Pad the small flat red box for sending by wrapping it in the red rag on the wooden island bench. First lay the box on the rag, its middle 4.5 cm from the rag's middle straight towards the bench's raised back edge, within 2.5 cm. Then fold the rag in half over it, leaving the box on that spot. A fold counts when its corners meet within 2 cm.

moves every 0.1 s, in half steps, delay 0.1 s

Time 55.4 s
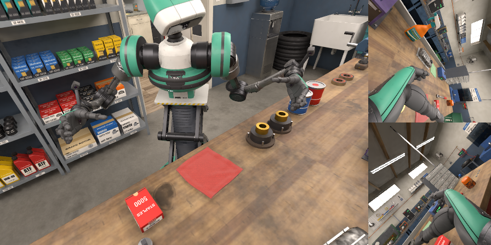C536 R424581371586490449448476418096t515488623i521606624m504606625r487607622l472604602e384625492 L586583407416487447454463581096t515512623i521394624m504394625r487393622l472396602e572633505

hold
R500494500 L500494500
R501480503e497482501 L499482502e501488498
R501464503e499464502 L501466503e499472497
R501448503497500501500e499448502 L501452503498500499500e501458498
R501442503e493442501 L501444503e507454499
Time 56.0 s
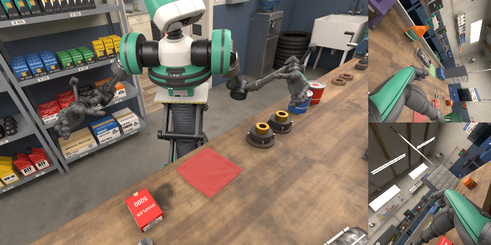C536 R424575371586489450449475418096t515488623i521606624m504606625r487607622l472604602e384622492 L586578407416486447454463581096t515512623i521394624m504394625r487393622l472396602e572631505

R500446500e493444501 L500446500e509456500
R500454500e499450502 L498452499e504458500
R501460498e505456503 L499460497e500458500
R500458500e505456503 L500458500e500458500
R500460500e504456500 L500458500e502456501
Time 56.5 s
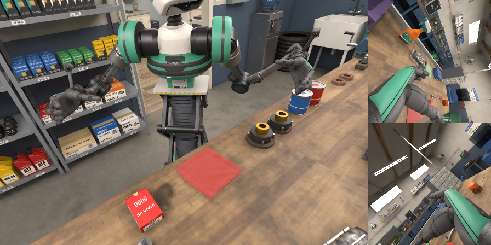C536 R424563371586489450449475418096t515488623i521606624m504606625r487607622l472604602e383608492 L586565407416486447454463581096t515512623i521394624m504394625r487393622l472396602e574620504

R500460500e504456500 L500458500e502458501
R501460498e504458500 L501460498e500458500
R499460497502500501500e504456500 L501458498e500458500
R499468497e510462503 L498464499e495458502
R500480500e514474503 L498478499502500501500e492466503
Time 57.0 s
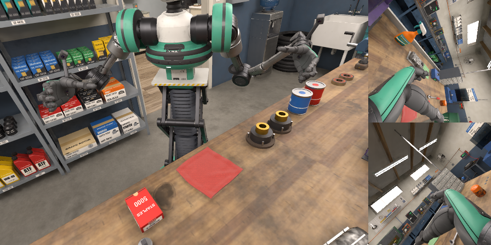C536 R424552371586490450449475418096t515488623i521606624m504606625r487607622l472604602e384597492 L587554407416486447454464581096t515512623i521394624m504394625r487393622l472396602e574609504

R500494500e510490503
Re502500501
R498500499501500498500
hold
R500496500
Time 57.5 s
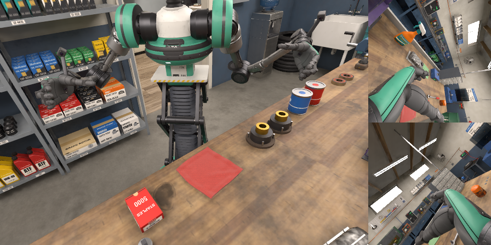C536 R424551371586490450449476418096t515488623i521606624m504606625r487607622l472604602e386594493 L586553407417486447454463581096t515512623i521394624m504394625r487393622l472396602e573605505

hold
Ri498500500m500487500r500495501
Ri496500500m500461491r500472499l501485506
Ri495500500m501444468r501440477l505454502
Rm502453454r502441452l507437478
Ri498500500m502477460r505466447l506453454
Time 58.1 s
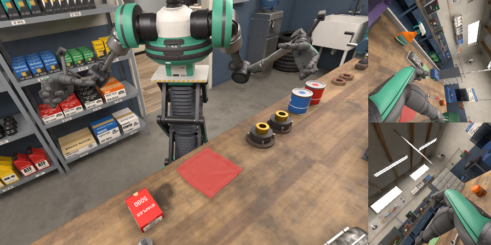C536 R424551371586489450449476418083t515488623i517606624m504567615r485574619l473585609e386594493 L586553407417486447454463581096t515512623i521394624m504394625r487393622l472396602e573605505

Rm501494479r503492468l504481457
Rm501499493r500500492l500500479
Rr500500498l500501493
Rm500500499r499500498 L495502497499502497500
Rl501500498 L483508489497506489500
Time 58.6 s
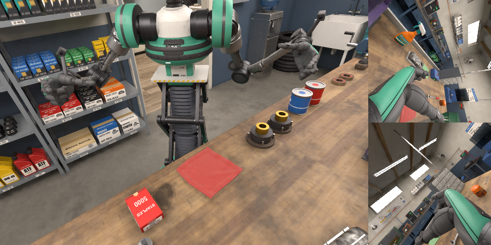C536 R424551371586489450449476418072t515488623i516605624m506543575r490540569l478539562e386594493 L586553407417486447454463581096t515512623i521394624m504394625r487393622l472396602e573605505

L463518476493510478500
L436532459489518465500
L412544444485524451500
L399550438482528443500
L393554437481528442500
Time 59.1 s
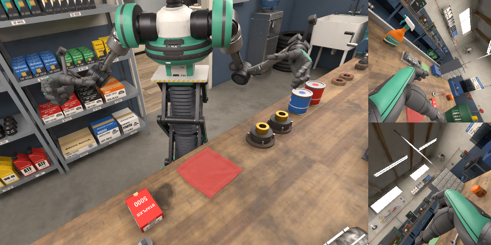C536 R424551371586489449449476418072t515488623i516605624m506544574r490540567l479539560e386594493 L574560399410503458458479588096t515512623i521394624m504394625r487393622l472396602e574606501

L393554437481528442500
L390554438482528441500
L390552438482528441500
L390554438482528441500
L390554438482528441500
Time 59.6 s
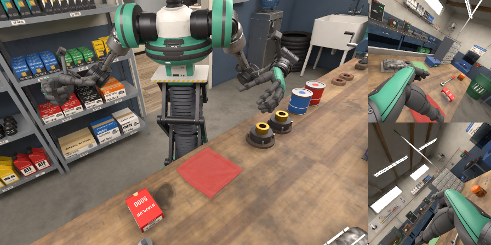C536 R424551371586489449449476418072t515488623i516605624m506544574r490540567l479539560e386594493 L547575384413544477480512597096t515512623i521394624m504394625r487393622l472396602e580604490

L389554437482528441500
L388554439482526441500
L388554439482526441500
L387554440481528442500e468484388
L385554439479528441500e447488391
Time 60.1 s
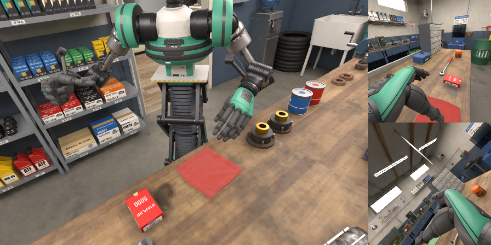C536 R424551371586489449448476418072t515488623i516605624m506544574r490540567l479539560e386594493 L520591369441580486515528595096t515512623i521394624m504394625r487393622l472396602e586599466

L382556440479528441500e429488395
L386552442481528442500
L390546447481526447500
L397540450481524450500
L406536455483522455500
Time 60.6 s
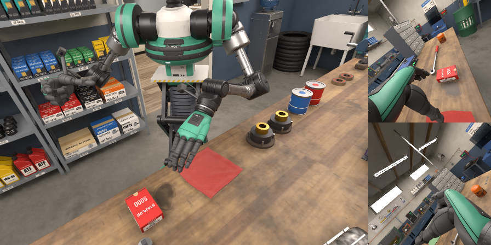C536 R424551371586489449448476418072t515488623i516605624m506544574r490540567l479539560e386594493 L493605353482597481551526582096t515512623i521394624m504394625r487393622l472396602e569595440

L412530456486522459500
L412528456486522459500
L412526456486520459500
L416526458485520460500
L427524464486518466500
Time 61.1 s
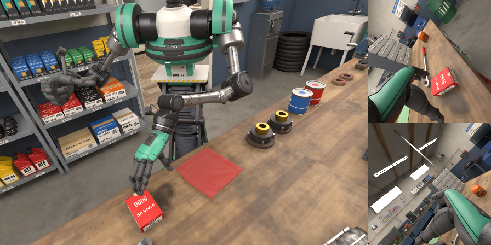C536 R424551371586489449448476418072t515488623i516605624m506544574r490540567l479539560e386594493 L472614341515594470573510568096t515512623i521394624m504394625r487393622l472396602e546586425

L446516474490514477500
L467508485493508487500
L488502493497502494500
hold
hold
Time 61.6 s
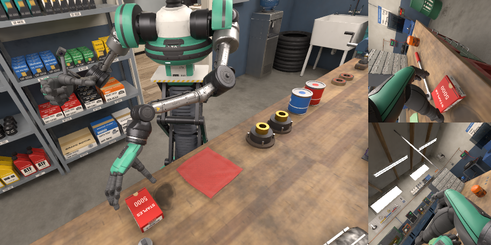C536 R424551371586489449449476418072t515488623i516605624m506544574r490540567l479539560e386594493 L461618335529588462580499560096t515512623i521394624m504394625r487393622l472396602e530578422

hold
L502510496499502502500t500496501i500504501m500504500r500505500l500503502
L505522494m500505500
L512540490i500505501m500505500r500505500l500503502
L514550487499502502500t500496501m500501500r500503500l500503501
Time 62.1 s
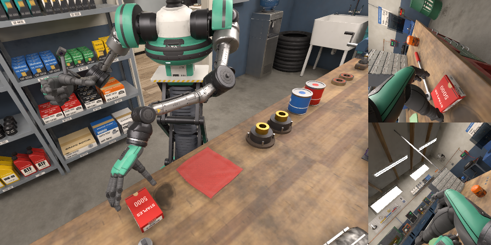C536 R424551371586489450449476418072t515488623i516605624m506544574r490540567l479539560e386594493 L461620334529588461580500559096t515509624i521398625m504397625r488397622l472398604e530578422

L513554489t500491502i500504501m500501500l500502501
L508548493t500497501i500501500
L504536497t500495501i500502500m500502500
L501524498t500492501i500504501m500503500
L501512498t500490501i500505501m500503500
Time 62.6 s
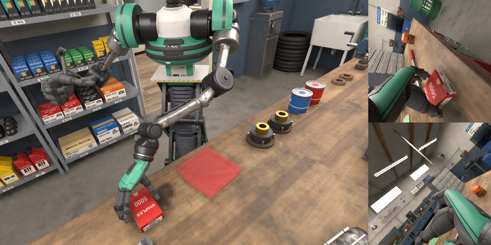C536 R424551371586489450449476418072t515488623i516605624m506544574r490540567l479539560e386594493 L464632332528588461581501559087t515503625i521402626m504399625r488400622l472400605e529580423

Lt500505498i500498499m500501500l500499500
Lt500509498i500496499l501500500
Lt500510498m500499500l500501500
Lt500500499i500502500m500503500r500503500l500502501
Lt500491500i500509500m500509500r500508500l500506503
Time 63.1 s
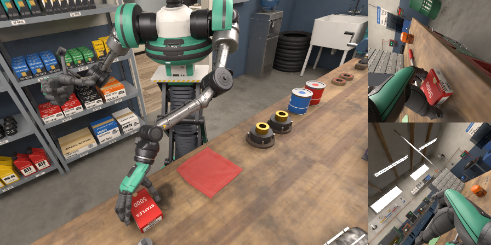C536 R424551371586489450449476418072t515488623i516605624m506544574r490540567l479539560e386594493 L464633332528588461581501559088t515505624i521401626m504402625r488400622l473401605e528580424

Lt500487500i500511500m500512500r500512500l500509503
Lt500488500i500510500m500512500r500512500l500511503
Lt500499500i500499500m500501500r500507500l500505501
Lt500493500i500501500m500500499l500501500
Lt500484500i500506500m500502500
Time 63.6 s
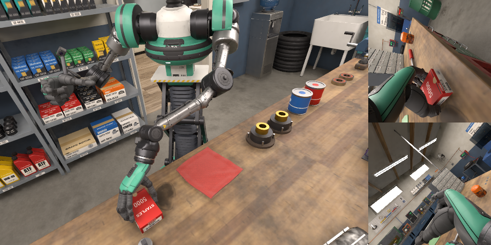C536 R424551371586489450449476418072t515488623i516605624m506544574r490540567l479539560e386594493 L464633332528588461581501559069t515495624i521411626m504412625r488413622l472413609e528580424

Lt501476499i500511500m500505500r500503500
Lt501478498m500506500
Lt501477497i500513499m500508499r500504500l500503500
hold
Ll500502500
hold
R503500499502500501500t500503501i500498501 L500496500
R510506494506504505500t500508501i500492501e473474499 L501486503
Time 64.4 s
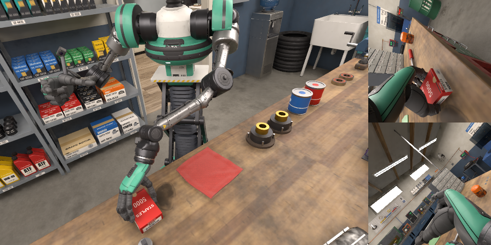C536 R424551371586489450449476418072t515488623i516605624m506544574r490540567l479539560e386594493 L464633332528588461581501559065t516492624i521412625m504412625r487413622l473416609e528580424

R520512488513506514500t500511501i500489501 L503472508500502500500
R534520477523508521500t500512501i500488501 L509454514500506500500
R546526468530512525500t500512500i500488500 L513440518500508500500
R555536459539518529500t500512500i500487500 L526436520500516500500
R563540454544520537500t500511500i500488500 L543440525502530501500
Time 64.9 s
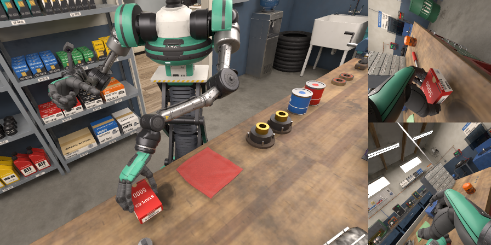C536 R432557365582511444446482418046t515504625i516588625m506544574r490540567l479539560e388595487 L465623335526587459583501555065t516492624i521412625m504412625r487413622l473416609e534581423

R568544452548522541500t500512500i500488500 L566450528503544499500t499477497
R571548456550522542500t500510500i500489500 L585468531503558499500
R573552464550522542500t500509500i500495500 L599484532503568499500
R574556471548520541500t500507500i500496500e527442397 L608492532502570501500
R576564481541518538500t500504499i500493499m500500499r500501499l500500499e503422409 L613494530502570501500
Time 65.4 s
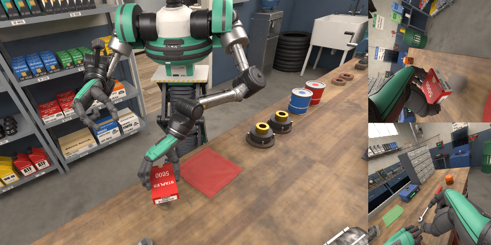C536 R448571354559560446435496424023t515520625i516573625m506544574r490540567l479539560e401594463 L483614342506587452599500512065t516492624i521412625m504412625r487413622l473416609e559583424

R573576491531514527500t500500499i499499500m500499500l500499500e491424432 L617498530504570502500
R571588503522510518500t500503499i500497499m500500501l501500500e498442452 L621500532504572502500
R570592517518506514500t501511498i501492498m500500498r500500498l500500499e509458462 L625502534502570501500
R570590526516504513500t500499500i500499500m500501500r500499500l500501500e518470466 L621510532502568501500
R568588529514504512500t500503500i500496500m500500499r500500499l500500499e530480468 L609524528502564501500
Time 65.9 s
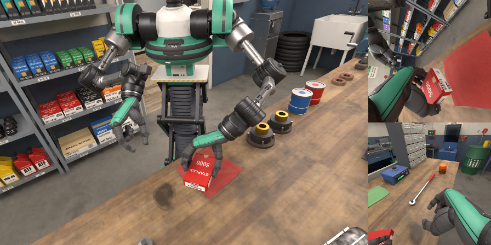C536 R467592354540581457428499431011t516528623i516565624m506543573r490540565l479539559e402579447 L512614350477587457588500453065t516492624i521412625m504412625r487413622l473416609e579578430

R558574526512504511500t499495501i499506501m500500501r500500501l500500501e536490474 L586530521502554501500
R542554520510504507500m500500501e528492481 L556528514503538499500
R524530510e516490486 L529520509503520499500t498477497r501504500
R509512505 L510510503503508499500
hold
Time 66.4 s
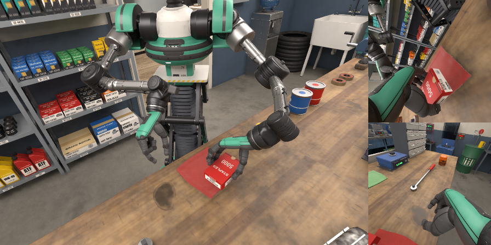C536 R478607359533586462426500433018t515524624i515570625m506544574r490540566l478539560e409575441 L528621355463587468567501426065t515492624i521412625m504412625r488413622l473416609e580576429

hold
L502498501
L501500503
R499500502 L499506506
R499500502 L497518510
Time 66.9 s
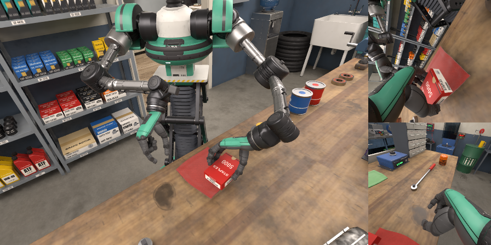C536 R478607359534586463426500433018t515524624i515571625m506544574r490540566l478539560e409575441 L528621355464588469567501426065t515492624i521413625m504412625r488413622l473416609e580576429

L496530516
L497536519
L497530514t500477498i499512500
L498522508
L498518504
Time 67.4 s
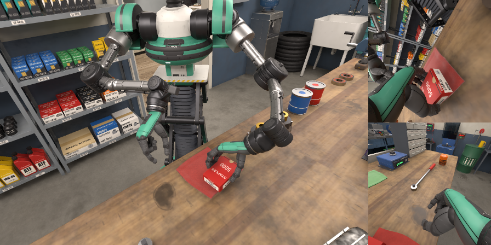C536 R478607359534586463426500433018t515524624i515571625m506544574r490540566l478539560e409575441 L527629358464588468567501426065t515492624i521413625m504412625r488413622l473416609e580579431

L501516503
L500512500
L500506500
hold
hold
Lt502477498r500504500
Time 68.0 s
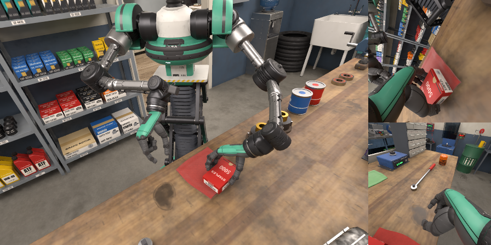C536 R478607359534586463426500433018t515524624i515571625m506544574r490540566l478539560e409575441 L527632359464588468567501426065t514492624i521413625m504413625r488413622l473416609e580580432

hold
Lt501487499i500507500m500504499r500502500
Lt500499500i500501500m500501500r501500500
Lt500501500i500499500m500499500r500499500l500499500
Lt500501500i500498500m500498500r500498500l500498500
Lt500501500i500498500m500497500r500497500
Lt500502500i500497500m500497500r500497500
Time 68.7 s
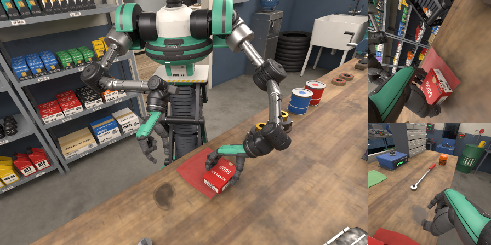C536 R478607359534586463426500433018t515524624i515571625m506544574r490540566l478539560e409575441 L527632359464588468567501426069t515495624i521411625m504411625r488411622l472414609e580580432

Lt500509500i500493500m500493500r500492500l500490497
Lt500509500i500493500m500493500l500488497
hold
Lr500498500
L500494500
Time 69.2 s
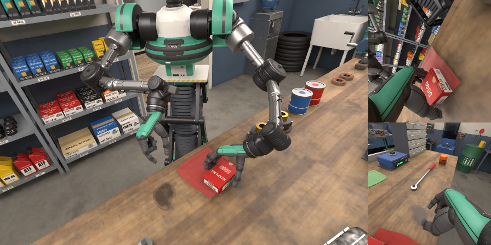C536 R478607359534586463426500433018t515524624i515571625m506544574r490540566l478539560e409575441 L527632358464588469567501426086t514504624i521403625m504403625r488403622l473403606e580580432

L500482500
L500464500
L500448500
L500444500500498500500
L498452499
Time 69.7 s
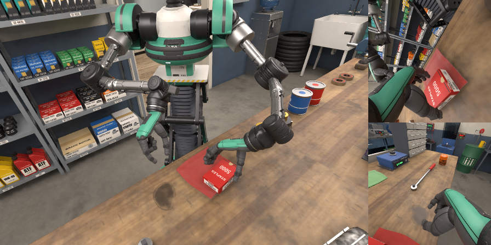C536 R478607359534586463426500433018t515524624i515571625m506544574r490540566l478539560e409575441 L527624358464588468567501426087t514504624i521403625m504403625r488402622l473403606e581578432

L498468499
L500484500
hold
hold
hold
Lm500501500
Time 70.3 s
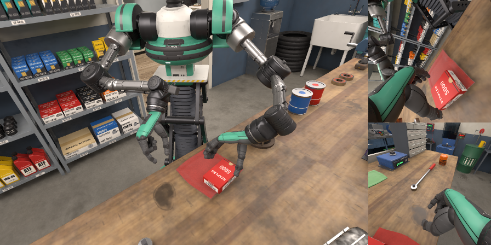C536 R478607359534586463426500433018t515524624i515571625m506544574r490540566l478539560e409575441 L527619358464588468568501426087t514504624i521403625m504403625r488402622l473403606e583577431

Lt501501500i499498500m500514498r500506500l500499500
Lt501504500i497495500m501536487r500530494l501516504
Lt500507499i495493499m502549463r501552473l505545495
Lt500506499i496495499m502537456r502547453l507557470
Li497497499m502517468r501526452l504538452
Lm501504487r500507472l501512460
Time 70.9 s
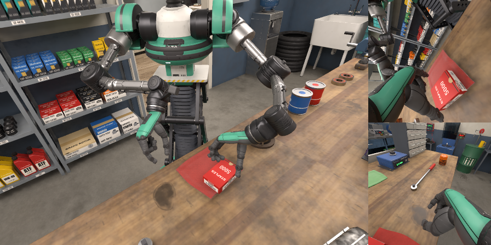C536 R478607359534586463426500433018t515524624i515571625m506544574r490540566l478539560e409575441 L527619358464588468568501426072t515511623i516396624m505453591r489454596l478449601e583577431

Lm500501494r501501490l500500483
Lm500500496l500499496
R504500502 L498500504502498501500t500496501i500504501r501499498l501500497
R506500505e501492494 L496500507507490499500t500490501i500510501
R515502515e502486492 L492500516517478498500t500489501i500512501r500500499
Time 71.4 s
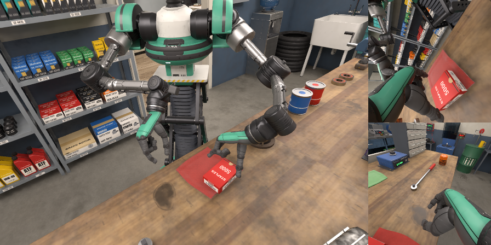C536 R478607359534586463426500433018t515524624i515571625m506544574r490540566l478539560e409575441 L527619359464588468568501427069t515511623i515397625m506456575r490460567l478461561e583577431

R524502524e504482488 L487500525528464499500t500487500i500509499
R539504534e511478483 L482500534537452499500t500489500i500509499e525504525
R547508543e518472478 L482502538542446497500t500488500i500511500
R551512545e523472478 L481500540545444496500t500487500i500513500
R547522540502498501500e525478482 L481500540546442499500t500489500i500513500
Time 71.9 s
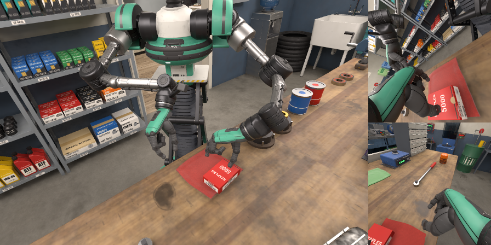C536 R485609366534586462426500433018t515524624i515571625m506544574r490540566l478539560e411570438 L524619366474595482588515455042t515492624i515415625m506456575r490460566l479461559e587578436

R533532531e522484484 L484504539546442499500t500490500i500510500
R519536519e515484488 L484504539544444498500t500492500i500505500
R509536509500500500500e512484490 L482504538545444496500t500501500
R504534505e509482491 L482502538547442497500t501492498i501512498m500500498r500500499l500500499
R501536503e508488493 L485504537546442499500t500498500i500502500m500500499r500500501l500500501
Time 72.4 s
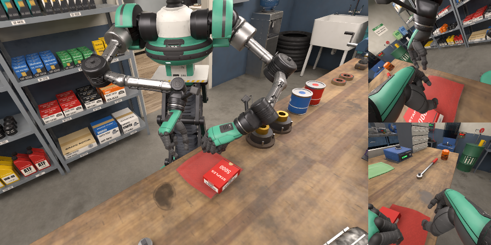C536 R493617373533587463426500433018t515524624i515571625m506544574r490540566l478539560e416565434 L520620376478597509597521510022t515479625i515428625m506456575r490460566l479461559e594578443

R499536502 L488508536544442498500t500492499i500506499m500500499r500500499l500500499
R500534500 L488512532544446498500t499501501i499495501m500500501r500500501l500500501
R500536500 L489520530541450499500
R498534499 L491530525532460499500
R499528502 L492540519517478498500
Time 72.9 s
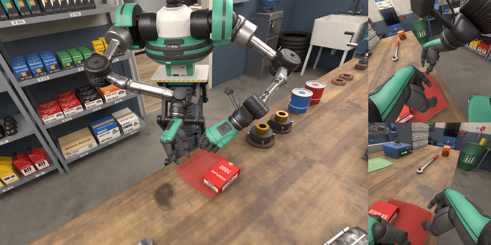C536 R493626373534587463426500433018t515524624i515571625m506544574r490540566l478539560e417566433 L516623386469589533580506560017t515475624i515431625m506456574r490460566l479461560e600576450

R500522500 L495540513t500501500
R500514500 L496532507
R500508500 L499518502
L500508500
hold
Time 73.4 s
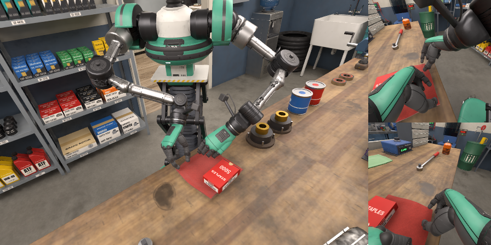C536 R493631373534587463426500433018t515524624i515571625m506544574r490540566l478539560e418568434 L514631389466587537574500567019t515477625i515430625m506456574r490460566l479461560e600578452

hold
hold
R501502503 L499500502
R504506505 L500506504
R506512505 L502512505
R505516503 L502514505
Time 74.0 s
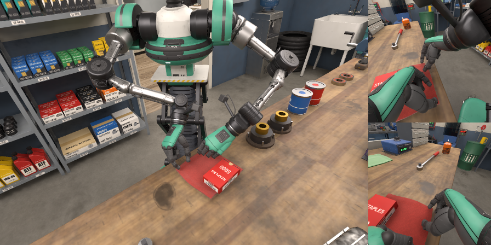C536 R494632374534587463426500433018t515524624i515571625m506544574r490540566l478539560e419568434 L515632389467587537574500567019t515477625i515430625m506456574r490460566l479461560e600578452

R504514502 L500512504
R503510499 L498510504
R503506499t500502500i500499500 L497508505
R501506498t500506499i500494499m500500497r500500498l501500498
Rt500506499i501494499r500500497 Li500499500
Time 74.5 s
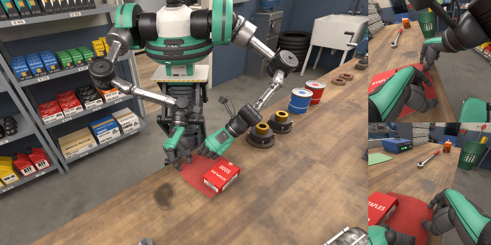C536 R495634374534587463426500433017t515525624i515570625m506544574r490540566l478539560e420570434 L514634390466587536574501567019t515477624i515430625m506456574r490460566l479461560e600579453

Rm500500497l501500497
Rt500503500i500499500m500500497r500500497 Li500499500
Rt499501500i499502500m500500497r500500497l500500498
Ri499503501r500501498l500501498
Rt499500500l500501499
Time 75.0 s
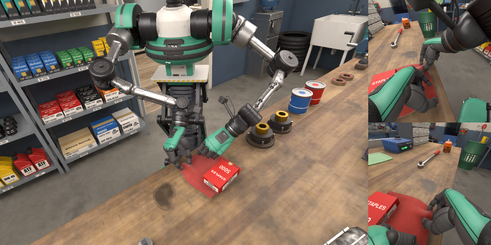C536 R495634374534587463426500432013t516527624i516566624m506544569r490540561l479539556e420570434 L514634390466587536574501567019t515476624i515429625m506456574r490460566l479461560e600579453

Rm500500501r500501501l500500501
R498506499t499502500i500499500m500500502r500500502 L500506500t499497500i499502500
R500506500t500507499i501495499r500500501 L498508499t500495500i500504500
R504506502t500512497i501490497m500500498r500501498l500501498 L495508497
R504506502t500513497i501489497m500500497r500500497l501501498 L495508497t499495500i500504500
R504504502t500511497i501492498m500500497r500500497l501501498 L495506497t499496500i500504500
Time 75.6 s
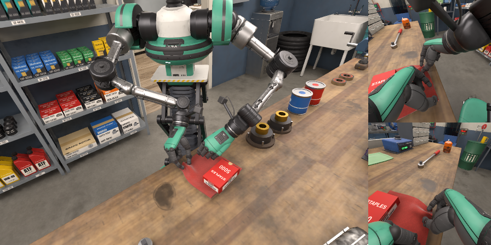C536 R496635374534587463426500432004t517532623i516560623m507543569r490541561l478540555e421570434 L514634390466587536574501567013t516472624i515433625m506456574r490460566l479461560e599579452

R503504504m500500497r500501497l500501498 L495506497t499496500i500504500
R504504505t499506499i500496500m500500497r500501497 L495508497t499496500i500504500
R505504503t499506499l500500498 L495508497t499496500i500504500
R505506503t499506499i500495499m500501498r499501498l500500498 L495506497t499495500i500503501
R507506504t500508498i501494498 L495506497t498495500i500503501
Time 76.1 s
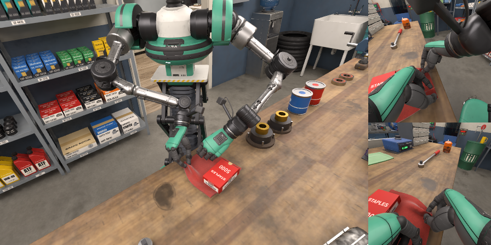C536 R496635375534587463426500433000t517538622i516556623m507543564r490542557l478541552e422570434 L512634388466587536574501567004t517467625i516439625m506456574r490460566l479461560e598580451

R506506505i501493498 L495508497t498495499i500504500
Rm500501499 Lt498494500i500505500
R504508502 Li500505500
Rt499508498i501492498 Lt498494499i500505500
R502506501 L499508502t499497499i501506499
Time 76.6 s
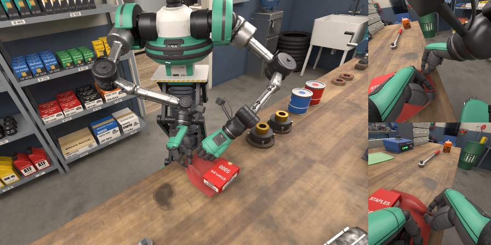C536 R497635376534587463426500433000t517539622i516556623m507545563r490543556l478541551e422570434 L512634388466587536574501567000t516463626i516445626m506456574r490460566l479461560e597581450

Lt499492498
Rt500509497i502491497 Lt500486496i502510496m500500498r500499498l500499498
Rt500510497 L501508503t500480494i503515494m500500497r500500497l501500497
Lt500480493i503516493m500500497r500500497l501500497
R501506498 L501506503m500500497r500500497l501499497
R504498497i501490497 L503500499m500500497r500500497l501500497
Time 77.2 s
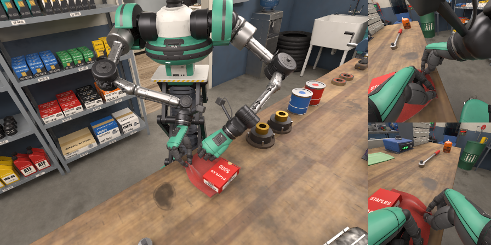C536 R497635376534587463426500433000t517539623i517556624m507545562r489543556l478541551e422570434 L512634388466587536574501567000t517461626i518445626m506456572r490460564l479461557e597581450

R506486492e508478489 L505490496m500500497r500500497l500500498
R514468487t499510496e514462482 L511472488m500500497r500500497l500500498
R520450479t499511496i501490496 L518456482m500500497r500500497l500500498
R527446474 L525450475m500500497l500499498
R532450465 L532454469m500500497r500499498l500499498
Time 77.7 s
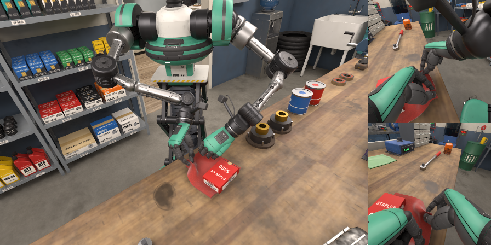C536 R500629373534587463426500433000t517539624i517556624m507545562r489543556l478541551e425565432 L514629386466587537574500567000t517461625i518445626m506456567r490460559l479460554e598578450

R536456458 L536460462m500500497
R538464454 L539468460m500499498l500499499
R540478453e548502498 L540480458r499499499l500499499
R540492453 L539490460m500499499
R538506457 L537500461r499499499
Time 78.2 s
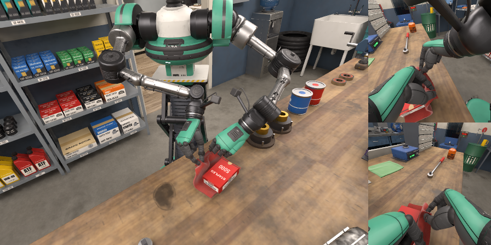C536 R509619363534587464426500433000t517539623i516556624m507545562r489543556l478541551e435561429 L523620376466587537574500567000t517461625i518445626m506455563r490459557l478459552e598575447

R534512461 L532510465r500499499
R526520473 L525520475r500498499
R517524480 L515522485
R510520489 L506518492
R504512497 L502510496
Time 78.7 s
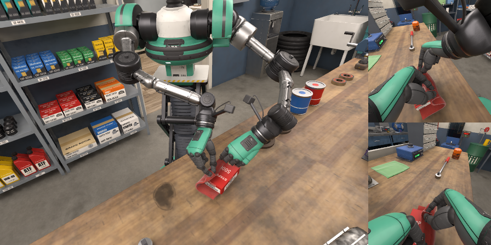C536 R517623354533587464426500433000t517539623i516556624m507545562r489543556l478541551e448563431 L530623369466587537574500567000t517461625i518445626m506455563r490457556l478458551e595577443

L500506500
R500502500
R500502500
hold
Rt500511496 Li501517494
Rt500504498i501496498m500499503r500500502l501500501 Lt499491496i500509496m500501503r500501502l500501501
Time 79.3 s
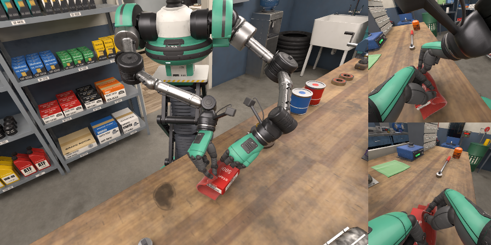C536 R517625354534587463426500433000t517539623i516556624m507545562r489543556l478541551e449564431 L531624368466587537574500567000t517461625i518445626m506455563r490457556l478458551e594577443

Rt499493500i500506500m500497505r500499504l501498506 Lt498505499i498496499m500501506r500502506l501502505
Rt499487501i499512501m499500507r500498505l501498505 Lt499513499i498484500m500501510r500501506l500501506
Rt498486501i498513501m500500505r500499504 Lt498515499i498486499r500501504l500501504
Rt498487501i498510501m500500503l500500502 Lt498514500i498487500m500500505r500500502
Rt499491501i499506501m500500502r500500502l500500502 Li499492500r500500502l500500502
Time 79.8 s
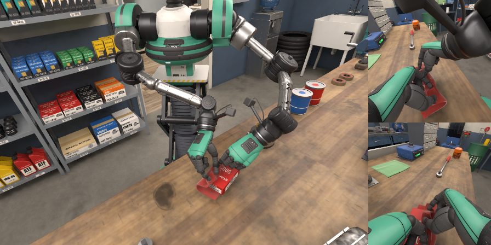C536 R517625354534587463426500433013t515528624i515567625m506544570r490541562l479539556e449564431 L531624368466587537574500567013t515473624i515433625m506456572r490459562l478460557e595577443

Rt499493501i499504501m500500502r500500502 Lt500501500i499494500m500500501r500500502l501500502
Rm500500502r500500502l500500502 Lt500498500r500500502
Ri500499500m500500502r500500502 Lt501496500i500498500r500501503l501501502
Ri501497500m500500502l501500501 Lt501492499i501504500m500500499r500501501l501500500
Rt500497500m500500502l501500501 Lt501487497i501510498m500500497r500500498l500500498
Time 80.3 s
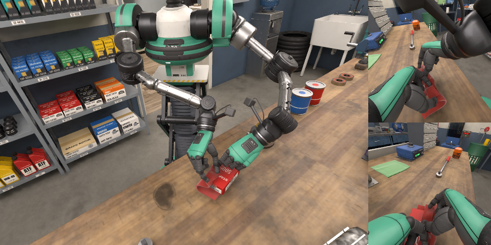C536 R517625354534587463426500433019t515523625i515571626m507543572r490541564l478539559e449564431 L531624368466587536574500567017t515475624i515430625m507456574r490459565l479461559e595577443

Rr500499501 Lt501486496i502513497l501500497
Rt500499500 Lt501491498i501509498m500500497r500500497l501500497
Lt500502501i500499501m500500497r500500497
Rt500503499i500495499l500500499 Lt499505502i499495502m500500497l500500498
Rt500507499i500492498m500500497r500500497l500500497 Li499496502m500500497r500499497l500499498
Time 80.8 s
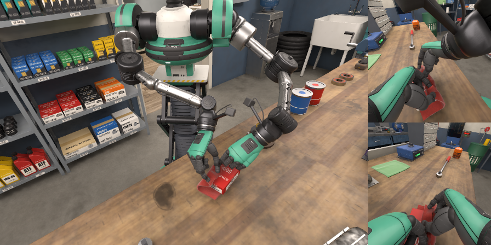C536 R517625354534587464426500433019t515522624i515569626m507543574r490540566l479539560e449564431 L531624368466587537574500567002t516464622i517440623m507456569r490459561l479461556e594577443

Lt499501501i499499501r500499499
Rm500500497r500500497 Li499499500m499500500l500499500
Ri500499500m500500497r500500497l501501498 Lm500500502r500500502l500500502
Rt500499500r500501498 Lt500501500i500499500m500500503r500501502
R501498498i500501500 L500498500
R500488496t500498501i500503501m500500501r500500501l500500501 L503488499t500504501i500497501m500500502r500500502l500500502
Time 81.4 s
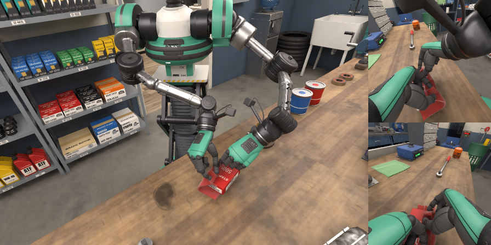C536 R517625354534587463426500433010t515528624i516562624m507543569r490541561l479540555e449564432 L531624368466587537574500567006t515467624i516437624m507456569r490459562l479460556e595577443

R501472494t500496501i500507501m499500502r500500502 L507472499t500508501i499494501m500501503r500500502
R499448488t500495501i500508501m499500505l500500503 L513448498t500509501i499492501m500501504r500501503
R495430484t500496500m500499503r500500502l500500502 L518430500t500507500m500500502r500500502l500500502
R481424481t500497500i499503500m500500502r500500502l500500502 L523422517t500504500m500499502r500500502
R460428481m500500501r500500502 L523428537
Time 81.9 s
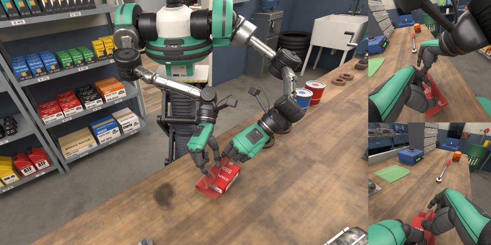C536 R517614351534587463426500433019t515523624i516571625m506543573r490541564l478540558e448559430 L533613368466587536574500567019t515477625i515429626m507457573r490460565l478460558e597574443

R437440483r500500502l500499501 L524440562l500501501e554450547
R423452484 L523452576e560438561
R419460487e424488498 L522460579
R427466489l501500500 L519466571501500503500
R447474490 L513474552l501500500
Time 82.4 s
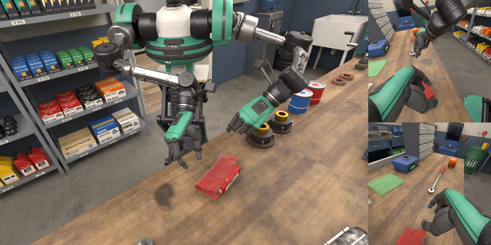C536 R500600347534587463426500433020t515522624i515572625m506543574r490541566l478539559e433553428 L539600385467587536574500567021t515478625i515428626m507456574r490459566l478461560e610560455

R468484492 L508484531
R487492495 L504492514
hold
L502500501
hold
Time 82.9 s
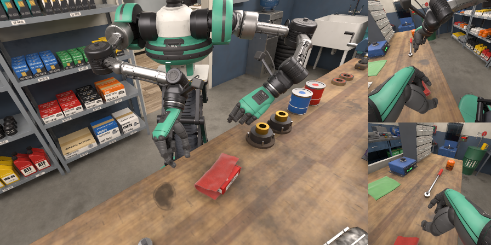C536 R494597346534587463426500432020t515522624i515572625m506543574r490541566l479539559e426551428 L540597391466587536574501567021t515478625i515428626m507456574r490459566l479461560e615550462

R499500502
R499500502 L499502497t500496500i500504500
L493510487t500494500i500506500
L488520476i500506500
L479538455t500498499i500503499
L470552437t501493498i501508498m500500499r500500499l500500499
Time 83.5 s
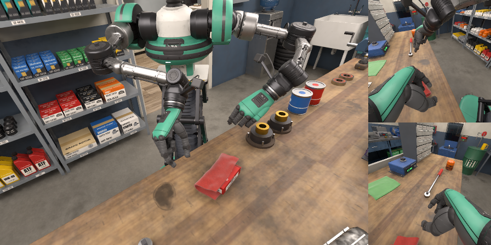C536 R494597346534587463426500432020t515522624i515572625m506543574r490541566l479539559e426551428 L539599388466587536574501567013t515473625i515433626m507456574r490459566l479461560e613555460

L462562426t500498500i500501500m499500500r499500500l500501500
L462564426499500497500t500497500i500504500l500500499
L468566440t500494498i501507498m500500498r500500498l500500498
L478562457t500501500i500498500m500500501r500500501l500500501
L490556477m500500501r500500501l500500501
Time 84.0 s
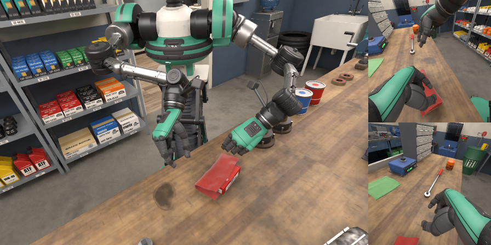C536 R494598346534587463426500432020t515522624i515572625m506543574r490541566l479539559e426551428 L532614372466586537574500567005t515468623i516440625m506456573r490460565l479461559e599573445

L497546489
L499532497
L500520500t500501501
L500510500
hold
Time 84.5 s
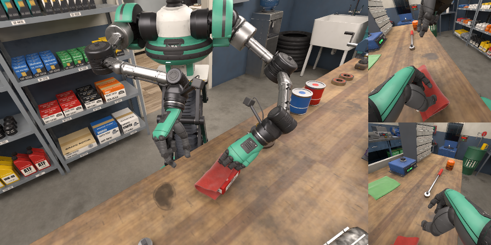C536 R494597346534587463426500432020t515522624i515572625m506543574r490541566l479539559e426551428 L530624368466587537574500567010t515471624i516436625m506456574r490460566l478461560e594578443

hold
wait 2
Li499500501
hold
hold
L503502499
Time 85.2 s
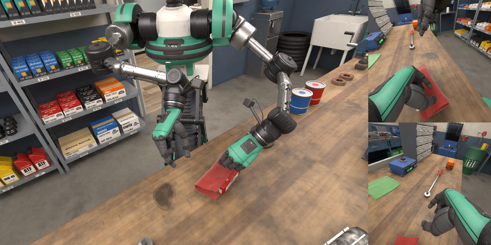C536 R494597346534587463426500432020t515522624i515572625m506543574r490541566l479539559e426551428 L530625368466587536574500567010t515471625i515436626m506456574r490460566l478461560e594578443

L507502495
L512502490
L514502487i500499499
L514500487
L515500488i499498499
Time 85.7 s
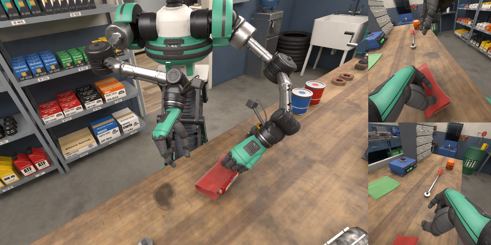C536 R494597346534587463426500432020t515522624i515572625m506543574r490541566l479539559e426551428 L533625366466587536574501567010t515471625i515437625m506456574r490460566l478461560e593578443

L513500489
hold
hold
Li499498501
hold
L500496500
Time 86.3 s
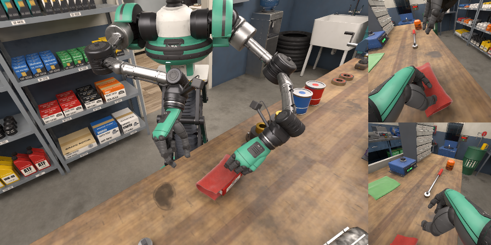C536 R494597346534587463426500432020t515522624i515572625m506543574r490541566l479539559e426551428 L534625364466587536574501567010t515471625i515435625m506456575r490460566l478461560e592578441

L500486500
L500472500
L499448502i500501500
L495428509
L484418526
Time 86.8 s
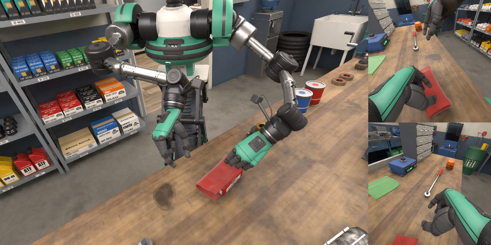C536 R494598346534587463426500432020t515522624i515572625m506543574r490541566l479539559e426551428 L534617365466587536574501568011t515471625i515435626m506456574r490460566l478461560e594576441

L473422542
L468430551
L469440549
L476456537
L486474522
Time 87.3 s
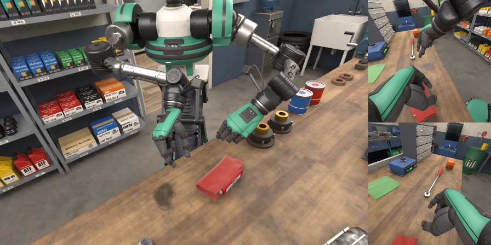C536 R494597346534587463426500432020t515522624i515572625m506543574r490541566l479539559e426551428 L528600375467587536574501567010t515471625i515435626m506456574r490460566l478461560e601570446

L494488508
hold
L500498500
hold
hold
L506508489
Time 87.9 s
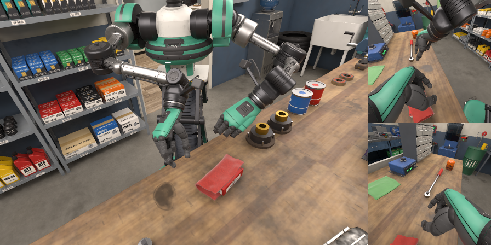C536 R494597346534587463426500432020t515522624i515572625m506543574r490541566l479539559e426551428 L527597377466587536574500567010t515471625i515435626m506456574r490460566l478461560e602569447

L512518473
L523534449
L531546428
L539556414
L540560410
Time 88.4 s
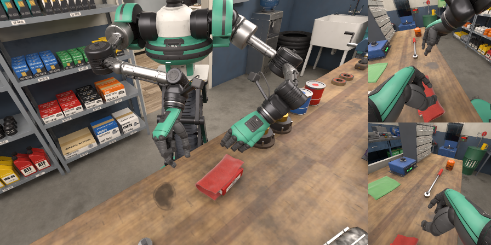C536 R494597346534587463426500432020t515522624i515572625m506543574r490541566l479539559e426551428 L532605366466587537574500567010t515471625i515435626m506456574r490460566l478461560e597572442

L537564418
L530566430498500499500
L519564456
L508560480
L503558495
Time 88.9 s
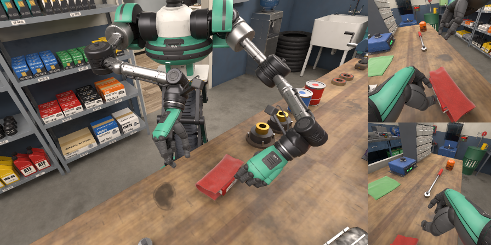C536 R494598346534587463426500432020t515522624i515572625m506543574r490541566l479539559e426551428 L539621349465586537574501567010t515471625i515435626m506456574r490460566l478461560e581574428

L502554501498500499500
L495540506
L487522511
L482506513
L482500513e516504513
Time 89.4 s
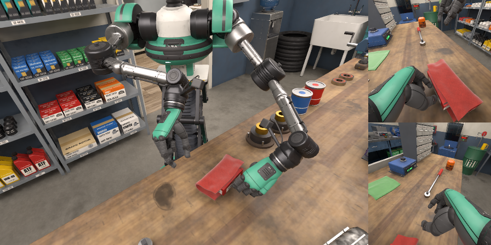C536 R494598346534587463426500432020t515522624i515572625m506543574r490541566l479539559e426551428 L538631350466587536574501567010t515471625i515435626m506456574r490460566l478461560e577577428

L483498511
L485498510
L487500507
L491500504
hold
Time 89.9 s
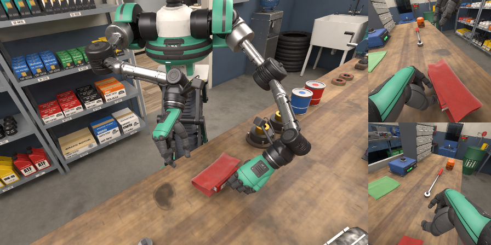C536 R494598346534587463426500432020t515522624i515572625m506543574r490541566l479539559e426551428 L534631352466587536574501567010t515471625i515435626m506456574r490460566l478461560e579578430

hold
hold
L503488499
L505476496
L510454494
L512438499
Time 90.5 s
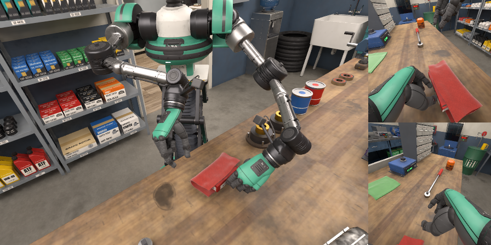C536 R494598346534587463426500432020t515522624i515572625m506543574r490541566l479539559e426551428 L534629352466587536574501567010t515471625i515435626m506456574r490460566l478461560e580578430

L504426522
L494424551501500498500
L485428571
L482430577
L481436576501500503500e560474550
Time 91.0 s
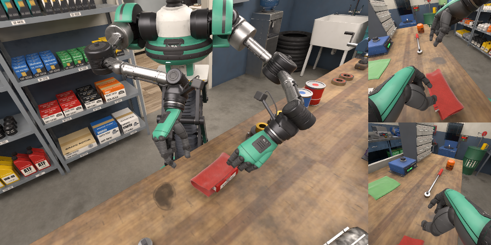C536 R494598346534587463426500432020t515522624i515572625m506543574r490541566l479539559e426551428 L534612360467587536574500567010t515471625i515435626m506456574r490460566l478461560e591574437

L483442570
L488456553
L491472534
L494486515
hold
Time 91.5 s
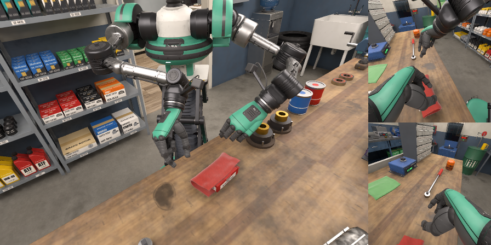C536 R494597346534587463426500432020t515522624i515572625m506543574r490541566l479539559e426551428 L530599375467587536574501567010t515471625i515435626m506456574r490460566l478461560e602568447

hold
hold
hold
hold
hold
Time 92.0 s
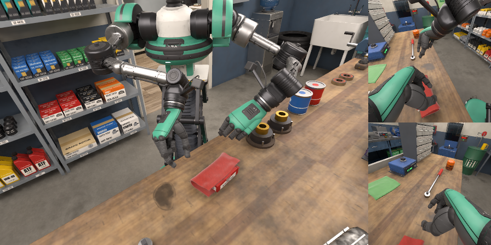C536 R494597346534587463426500432020t515522624i515572625m506543574r490541566l479539559e426551428 L530599375466587536574501567010t515471625i515435626m506456574r490460566l478461560e602568447

hold
hold
hold
hold
hold
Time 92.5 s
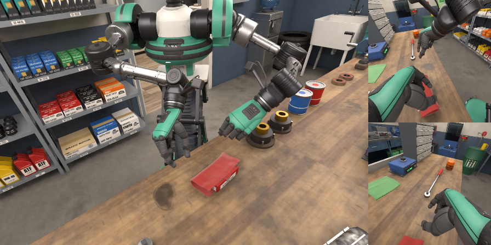C536 R494597346534587463426500432020t515522624i515572625m506543574r490541566l479539559e426551428 L530599375466587536574501567010t515471625i515435626m506456574r490460566l478461560e602568447

done
